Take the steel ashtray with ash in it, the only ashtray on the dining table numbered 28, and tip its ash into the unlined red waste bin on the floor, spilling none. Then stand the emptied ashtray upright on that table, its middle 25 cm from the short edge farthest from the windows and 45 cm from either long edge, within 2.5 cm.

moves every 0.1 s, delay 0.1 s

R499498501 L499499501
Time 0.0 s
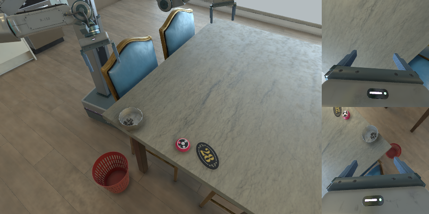C550 R439619407528588461406516470110e338575400 L588620518514596477401516504110e506608564

R502504497498499500500
R507512490494497499500
R514525480489494498500
R519536471484491497500
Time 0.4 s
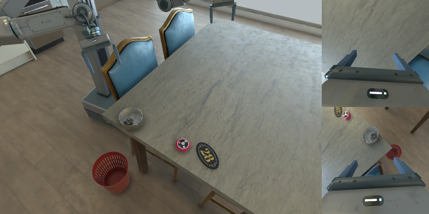C550 R441622404529586457407515467110e337583406 L588620518514596477401515504110e506608564

R524545465480489497500
R526549461477488497500
R528551460476488497500
R528552461475488497500
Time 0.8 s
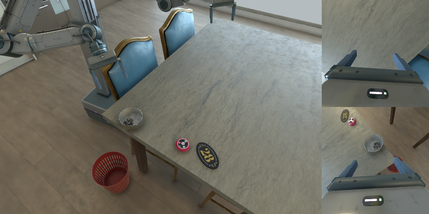C550 R449637392538574444412510453110e338605426 L588620518514596477401515504110e506608564

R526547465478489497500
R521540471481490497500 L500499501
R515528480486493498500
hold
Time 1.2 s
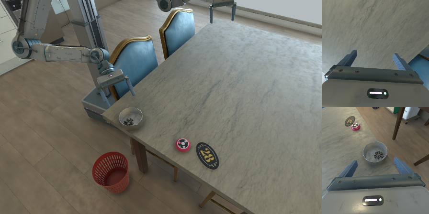C550 R456651382546560435418501443110e343615440 L588620518514596477401515504110e506608564

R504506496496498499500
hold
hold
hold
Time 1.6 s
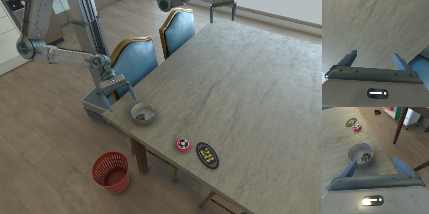C550 R457652381548557433419500442110e344617441 L588620518514596477401515504110e506608564

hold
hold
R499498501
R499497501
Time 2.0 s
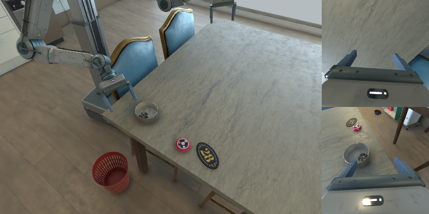C550 R457653381548557433419500442110e344617441 L588620518514596477401515504110e506608564

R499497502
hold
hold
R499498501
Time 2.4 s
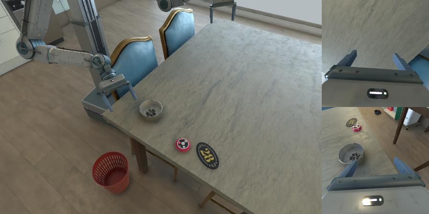C550 R457652381548557433419500442110e344617441 L588620518514596477401515504110e506608564

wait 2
R504497502500497500500
R510496505500493500500
R518495508500488500500
R524495511500484500500
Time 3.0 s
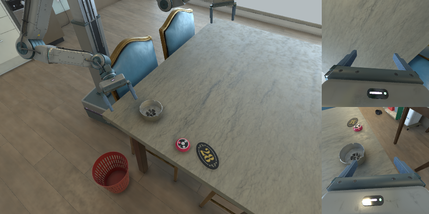C550 R459652382550557435421500439110e344616440 L588620518514596477401515504110e506608564

R530495514500479500500
R534496515500477500500
R537499514500476500500
R539504510500478499500
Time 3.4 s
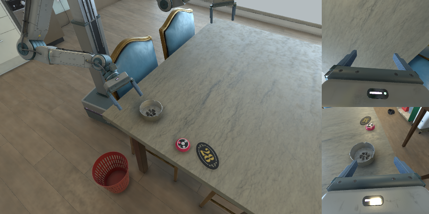C550 R468651386562558447436500423110e347617438 L588620518514596477401515504110e506608564

R539512501500484499500
R538519492
R535522486
R531523485
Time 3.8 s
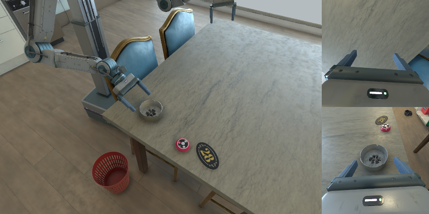C550 R480655386571557458449500414110e358622439 L588620518514596477401515504110e506608564

R526519486
R521516488
R516512491
R512509493
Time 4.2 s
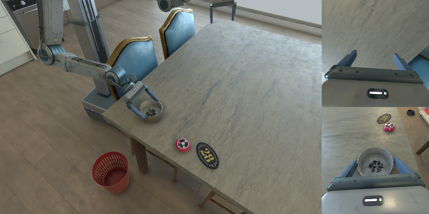C550 R489662381571557459450500414110e367625441 L588620518514596477401515504110e506608564

R508505496
R504503498500500500460
R502500499500500500460
R501500499500500500460
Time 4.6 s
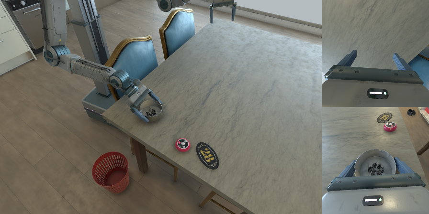C550 R491664380571557459450500414110e370626441 L588620518514596477401515504110e506608564

hold
R500499500499500500460
R500499501500500500490
R500499501500500500490
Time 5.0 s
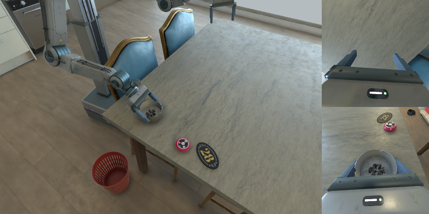C550 R492664379571557459450500414103e371626441 L588620518514596477401515504110e506608564

R500499501500500500490
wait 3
R498494500 L503496500
R496488498 L506493498
R491481493 L511489497500500501500
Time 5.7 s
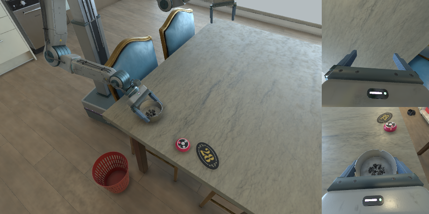C550 R491663379571557459450500414103e370626440 L589620517514596477401515504110e507607563

R484477488500501500500 L514486495
R474477480500505500500 L518481494500499502500
R464479472500508500500 L520478492500499502500
R454484464500513500500 L524473491500499502500
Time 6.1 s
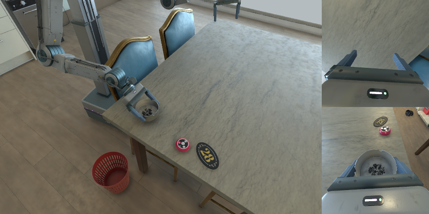C550 R485657374569558456447500415103e363621434 L594615516512597478401513503110e512601561

R446489458499516500500 L526470490500499503500
R440494455499518500500 L527465490
R437497455499519500500 L528461490500499503500
R435502456500519500500 L527458491500499503500
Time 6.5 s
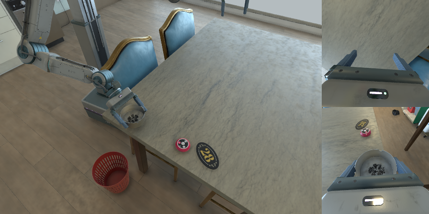C550 R468655360560558445433500426103e351611424 L602606512510597478401510503110e521589557

R434507459500519500500 L525456491500499503500
R432515464500520500500 L522455492500499503500
R431521469499520500500 L520454493500500503500
R431526475499520500500 L517455495500500503500
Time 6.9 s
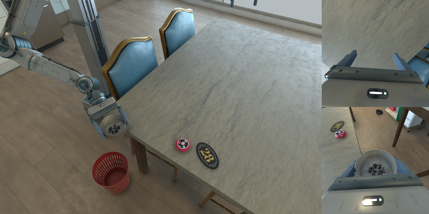C550 R447659348548558434419500441103e341600418 L610592509506597478400506502110e529573553

R431530479499519500500 L514457496500500503500
R434531482500519500500 L510462498
R437530484500518500500 L508466498500499502500
R445526487500516500500 L505470499500499502500
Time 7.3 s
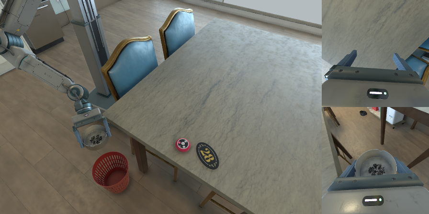C550 R427669341534558425409500459103e336598420 L614580507503598478400503502110e533558551

R453522490500513500500 L504474499
R463517493499510500500 L502478500500500502500
R473513495500508500500 L502482501
R483507498
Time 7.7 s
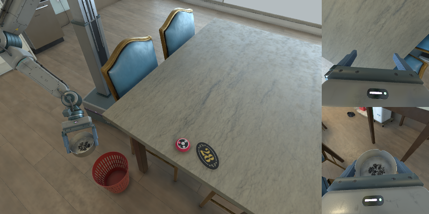C550 R414676338524557422404500470103e334598422 L615573507501598479400501501110e535549551

L500493502
hold
hold
hold
hold
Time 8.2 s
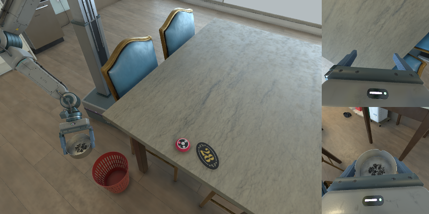C550 R412677337522558421404500473103e334598422 L615572507501598479400501501110e535548550

hold
L498498503
hold
L498498503
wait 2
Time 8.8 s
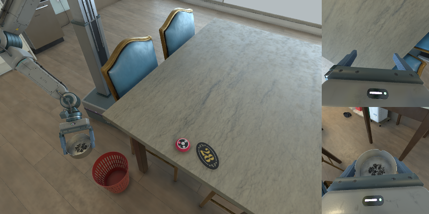C550 R412677337522558421404500473103e334598422 L615572507501598479400501501110e535548551

hold
R499500501 L499500502
R499504501e502508501 L499504502e500503499
R499510501e502514501 L499510502e500509499
R500517501e501521500 L499518502e500517499
R500523501e501527500 L499524502e500523499
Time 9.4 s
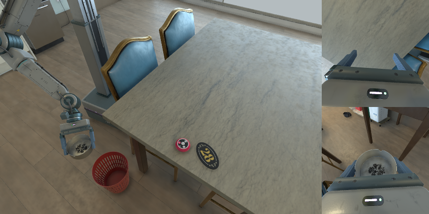C550 R412680337522558421404500473103e334601422 L615574507501598479400501501110e535551551

R500529501e503533502 L499530502e500528499
R500531501e504534503 L499533502e500530500
R499530501e504533503 L499532502e500528499
R499527501e502530502 L499528502e500526499
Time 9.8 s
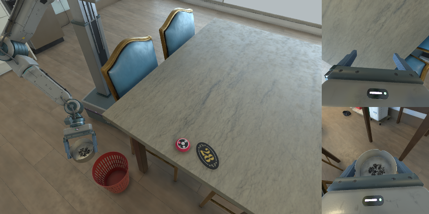C550 R412690337522558421404500473103e335611423 L615584507501598479400501501110e535561551

R499526501e502529501 L499526502e500525499
R499525501e501529500 L499525501e500524499
R499526501e501530500 L499527501e500525499
R499525501e501529500 L499526501e500525499
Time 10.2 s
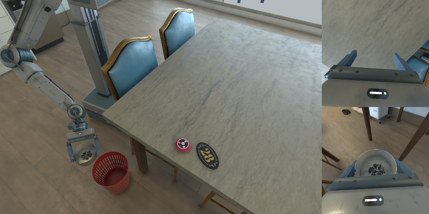C550 R412698337522558421404500473103e335619423 L615593507501598479400501501110e535569551

R500525501e501529500 L499526502e500525499
R500524501e501528500 L499525502e500525499
R500526501e501529500 L499526502e500525499
R499527501e501530500 L499528502e500526499
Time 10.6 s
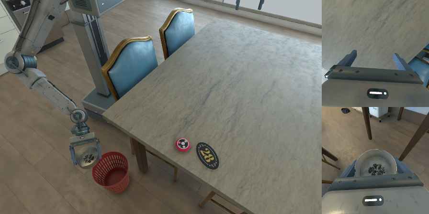C550 R412707337522558421404500473103e335628423 L615601507501598479400501501110e535577551

R499526501e501530500 L499527502e500526499
R499526501e501529500 L499527501e500526499
R500525501e501529500 L499526502e500526499
R500525501e501529500 L499526502e500525499
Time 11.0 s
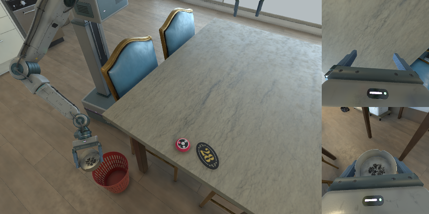C550 R412715337522558421404500473103e335636423 L615610507501598479400501501110e535586551

R500526501e501529500 L499526502e500526499
R500526501e501530500 L499527501e500526499
R499526500e501530500 L499527501e500526499
R499526500e501529500 L499527501e500525499
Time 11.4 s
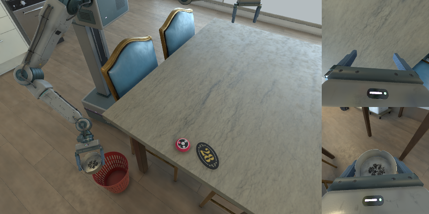C550 R412724337522558421404500473103e335645423 L615619507501598479400501501110e535595551

R499523500e500527499 L499524501e500524499
R500518501e498523497 L499519502e501520499
R500512501e498517497 L499513502e501514499
hold
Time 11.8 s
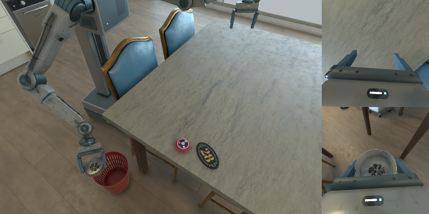C550 R412731337522558421404500473103e334652422 L615626507501598479400501501110e535602551

hold
hold
hold
R501508508499502496500
R503518516499505492500
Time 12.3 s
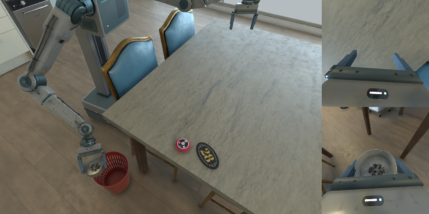C550 R412732337522558421404500473103e334653422 L615626507501598479400501501110e535603551

R505533526500509486500
R507543534500511482500
R508550539500513480500
R509552541500513478500
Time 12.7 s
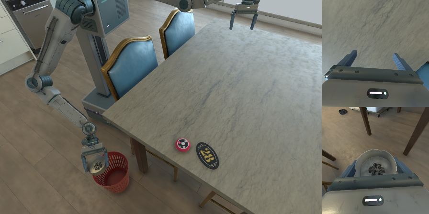C550 R413742345523554419403514482103e338665434 L615627507501598479400501501110e535603551

R508546537500513478500
R506538531500513476500
R504523520500514473500
R502511511501516468500
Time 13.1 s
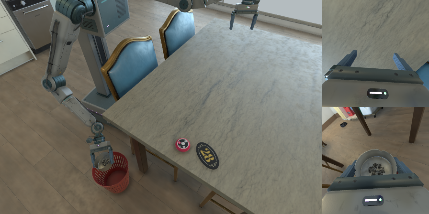C550 R416756355524548416407537495103e346675446 L615627507501598479400501501110e535603551

R501502504501518461500
R501498501501519456500
R500496499501520452500
R500495499501519450500
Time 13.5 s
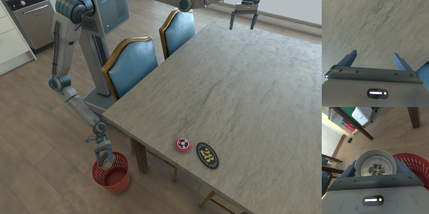C550 R416758357525539412430571511103e349677449 L615627507501598479400501501110e535603551

R500495500502518448500
R500495500502516447500
R501495500502514447500
R500495500502512446500
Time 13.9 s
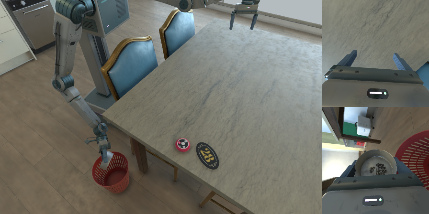C550 R416757357526527407480595522103e353680451 L615627507501598479400501501110e535603551

R500496500502510446500
R500495500502509446500
R500495500502507446500
R500495501502506446500
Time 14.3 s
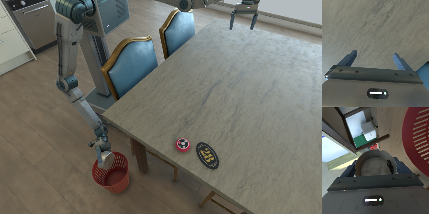C550 R416756356527514405537590524103e358682452 L615627507501598479400501501110e535603551

R500495501502504445500
R500496501503502445500
R500495500502500447500
R500496501502498452500
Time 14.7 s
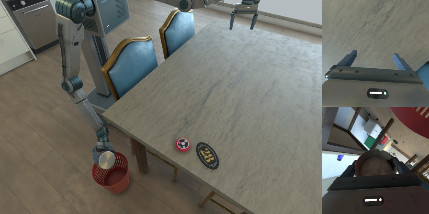C550 R416755356527501404581554523103e365683451 L615627507501598479400501501110e535603551

R500496501502498460500
R500497501502498468500
R500497500501498479500
R500497500500499489500 L499498501
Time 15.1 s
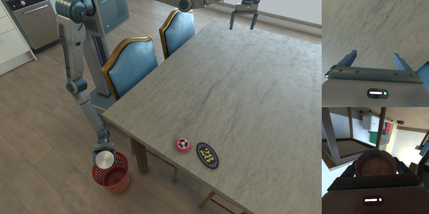C550 R416754357527491404596515526103e371684450 L615627507501598479400501501110e535603551

hold
R499499501500500501500
R500499501499501512500
R500500500499502525500
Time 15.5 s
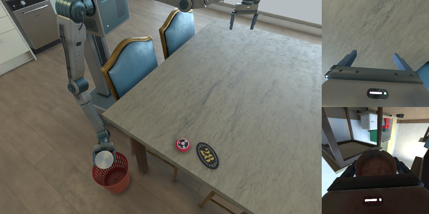C550 R416754356527490404596510526103e372684450 L615627507501598479400501501110e535603551

R499501500498502542500
R500501500498501554500
R500502501497499561500
R500502501497497564500
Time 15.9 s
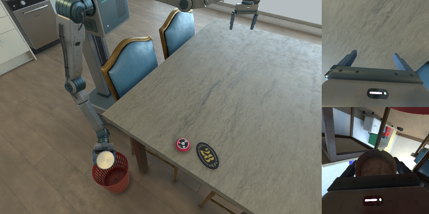C550 R416755356527500404583550524103e364683451 L615627507501598479400501501110e535603551

R500502501497495566500
R500502501497492566500
R500502501497489566500
R500502502497486566500
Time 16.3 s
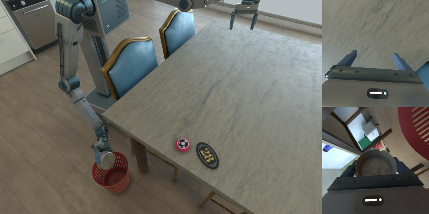C550 R416756356527516405530592524103e356681452 L615627507501598479400501501110e535603551

R500502502497484565500
R500502502497481564500
R500502502497479563500
R500502502498477561500
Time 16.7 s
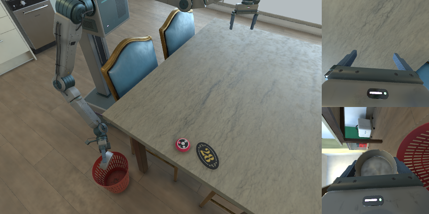C550 R416758357526532409461590520103e351678450 L615627507501598479400501501110e535603551

R500501502498477556500
R499500501499477550500
R498492496499480541500
R497481488499482533500
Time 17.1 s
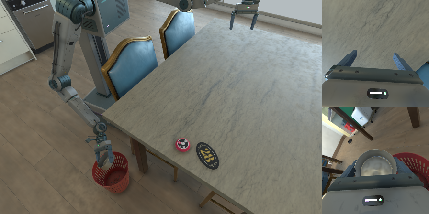C550 R416758357524545414415552503103e347676447 L615627507501598479400501501110e535603551

R495467477499485527500
R493455469500486525500
R492447463500486523500
R492444462500486523500
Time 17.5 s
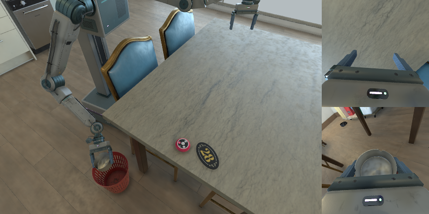C550 R414749350523552418404524488103e340667437 L615627507501598479400501501110e535603551

R493450466500487520500
R494458472500489516500
R496471482500493511500
R498483490
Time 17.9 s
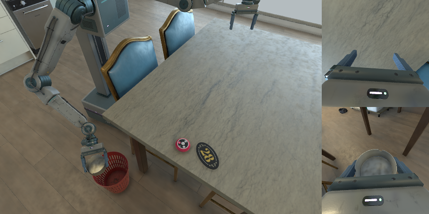C550 R412734339523557421403504475103e334655424 L615627507501598479400501501110e535603551

hold
hold
hold
hold
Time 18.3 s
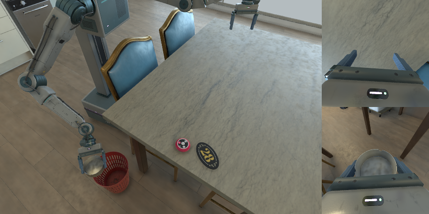C550 R412732337522558421404500473103e334653422 L615627507501598479400501501110e535603551

hold
R499495501 L499496501
R499490501e501493500 L499491501e500490499
R499482501e501486500 L499483501e500483499
R500475501e501478501 L499475502e500475499
R500468501e500472499 L499468502e500469499
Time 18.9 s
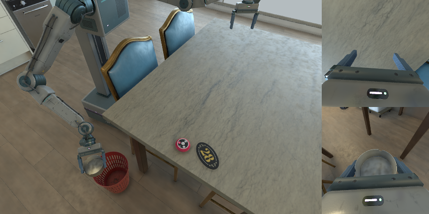C550 R412729337522558421404500473103e334649422 L615624507501598479400501501110e535599551

R500465501e499469498 L499466502e501466499
R499464501e499468497 L500465502e501465499
R499468501e500471499 L499468502e500468499
R499469501e501472500 L499470502e500469499
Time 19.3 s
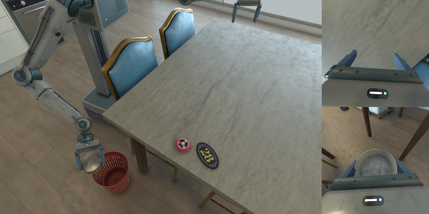C550 R412719338522558421404500473103e333639421 L615614507501598479400501501110e535590551

R500469501e501473501 L499470501e500469499
R500468501e501472500 L499470501e500468499
R500468501e501472500 L499469501e500468499
R499469500e501472500 L499470502e500469499
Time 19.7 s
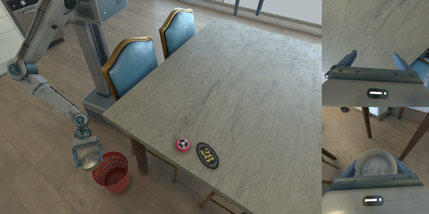C550 R412710338522558421404500473103e333630421 L615605507501598479400501501110e535581551

R499470501e501473501 L499470502e500469499
R499469501e501472500 L499470502e500469499
R500469501e501473501 L499470502e500469499
R500469501e501472501 L499470502e500468499
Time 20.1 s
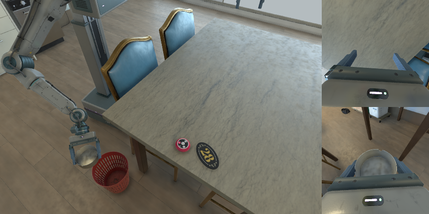C550 R412701338522558421404500473103e333621421 L615596507501598479400501501110e535572551

R500469501e502472501 L499470502e500468499
R500471501e503474502 L499472501e500469499
R499476501e504479504 L499477501e499473499
R499483501e504486504 L499484501
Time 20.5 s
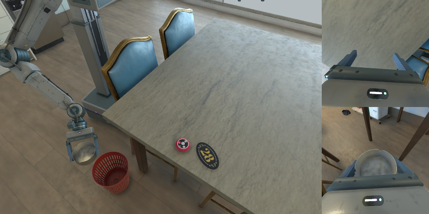C550 R412692337522558421404500473103e333613422 L615587507501598479400501501110e535563551

hold
R500495501
hold
hold
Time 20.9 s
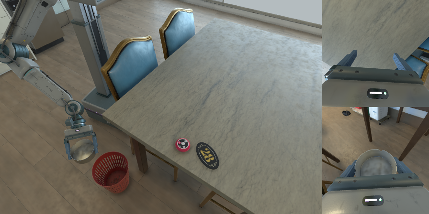C550 R412690337522558421404500473103e334611422 L615584507501598479400501501110e535561551

hold
hold
R505493497
R511488492
R521481484
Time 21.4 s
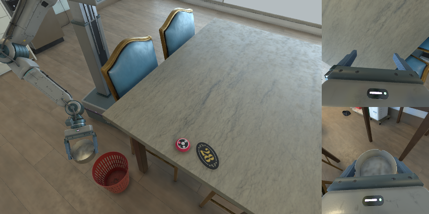C550 R413688337522557421404500473103e335611422 L615584507501598479400501501110e535561551

R530476478
R541471474
R550468471
R558466472
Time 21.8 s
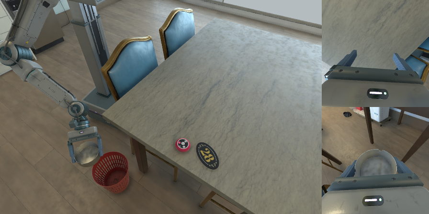C550 R424681329522558421404500473103e342612417 L615584507501598479400501501110e535561551

R562466474
R565467477
R567468480
R568468482499499500500
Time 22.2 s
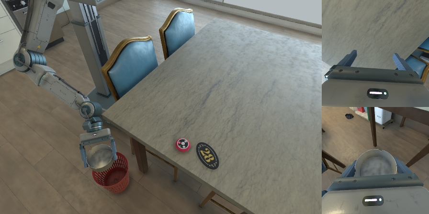C550 R444672321522558421404500473103e359619414 L615584507501598479400501501110e535561551

R570469484499498500500
R571470487500497500500
R572471489500496500500
R572471493500496500500
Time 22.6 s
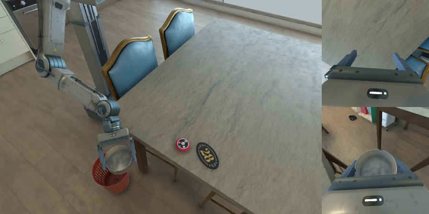C550 R466663316524558422404500471103e380624413 L615584507501598479400501501110e535561551

R573472496500496500500
R573473500500496499500
R574475503500496499500
R574477508500495500500
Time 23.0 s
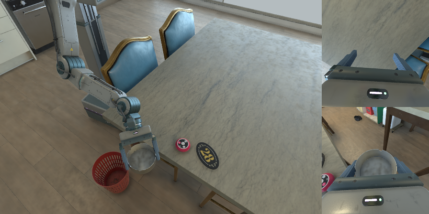C550 R488656315527558423406500467103e402624414 L615584507501598479400501501110e535561551

R574479512499495500500
R573481519499495500500
R572484525499496500500
R570487532500496500500
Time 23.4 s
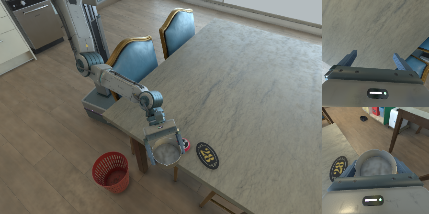C550 R511651319531557424407500462103e423620418 L615584507501598479400501501110e535561551

R567490537500496500500
R564494543500495499500
R561498548500495499500
R556502551500495499500
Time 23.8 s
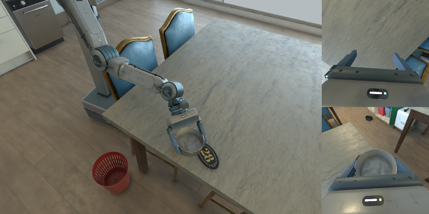C550 R532649331534557426409500458103e438617425 L615584507501598479400501501110e535561551

R552505553500496500500
R546508551500496500500
R541511549500496500500
R534514545
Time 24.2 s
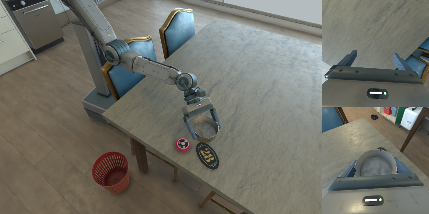C550 R547652347538557427411500454103e448616434 L615584507501598478400501501110e535561551

R529515541500497500500
R523517535
R517519529
R512519522
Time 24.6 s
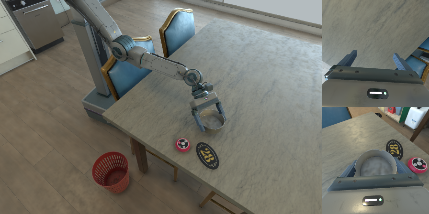C550 R556657358539557428412500452103e454615441 L615584507501598478400501501110e535561551

R508518516
R505515510
R502511506
R500507503
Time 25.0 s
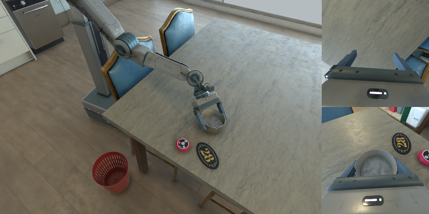C550 R558663362539557428412500452103e457613442 L615584507501598478400501501110e535561551

hold
hold
hold
L499499501
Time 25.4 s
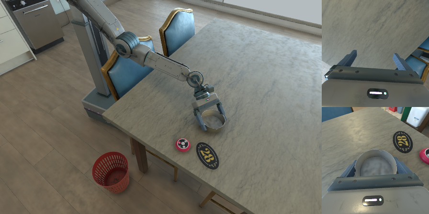C550 R558664363540557428412500452103e457613442 L615584507501598478400501501110e535561551

hold
R498500501500500500510
hold
hold
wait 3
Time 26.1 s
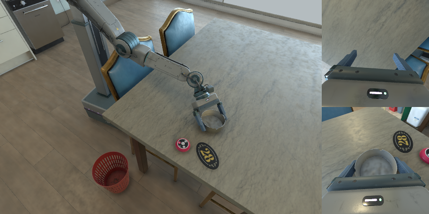C550 R558665363540557428412500452110e457613442 L615584507501598478400501501110e535561551

R498496501
R498490501499500500500
R498481501498500499500
R499468500497500498500
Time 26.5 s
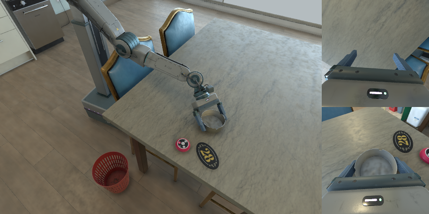C550 R558663363540557428412500452110e456614443 L615584507501598478400501501110e535561551

R499458500496500497500
R499448500495500497500
R499445500494500497500
R499450500495500497500
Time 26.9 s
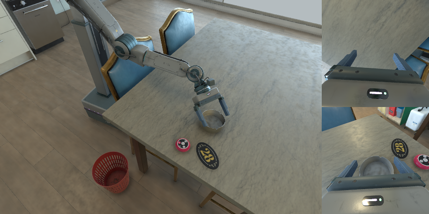C550 R558651363541553426412500452110e454617444 L615584507501598478400501501110e535561551

R499458500496500498500
R499473500497500499500
R499485500
hold
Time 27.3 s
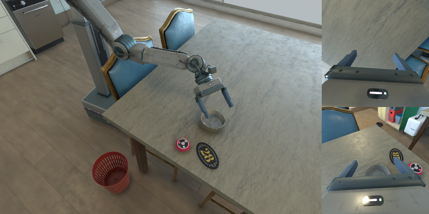C550 R558639362542549424412500452110e453618445 L615584507501598478400501501110e535561551

hold
hold
hold
hold
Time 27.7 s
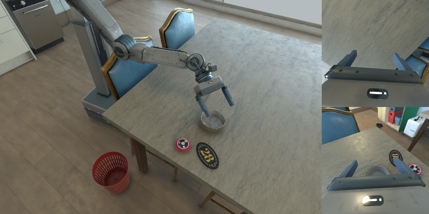C550 R558639362542549423412500452110e453618445 L615584507501598478400501501110e535561551

hold
hold
hold
hold
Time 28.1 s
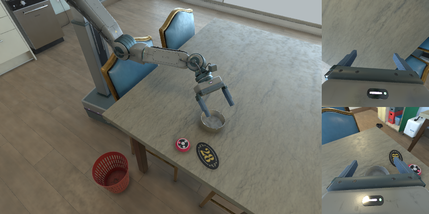C550 R558639362542549423412500452110e453618445 L615584507501598478400501501110e535561551

hold
hold
hold
hold
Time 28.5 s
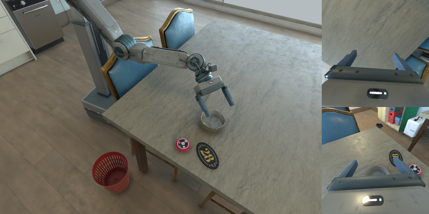C550 R558639362542549423412500452110e453618445 L615584507501598478400501501110e535561551

done
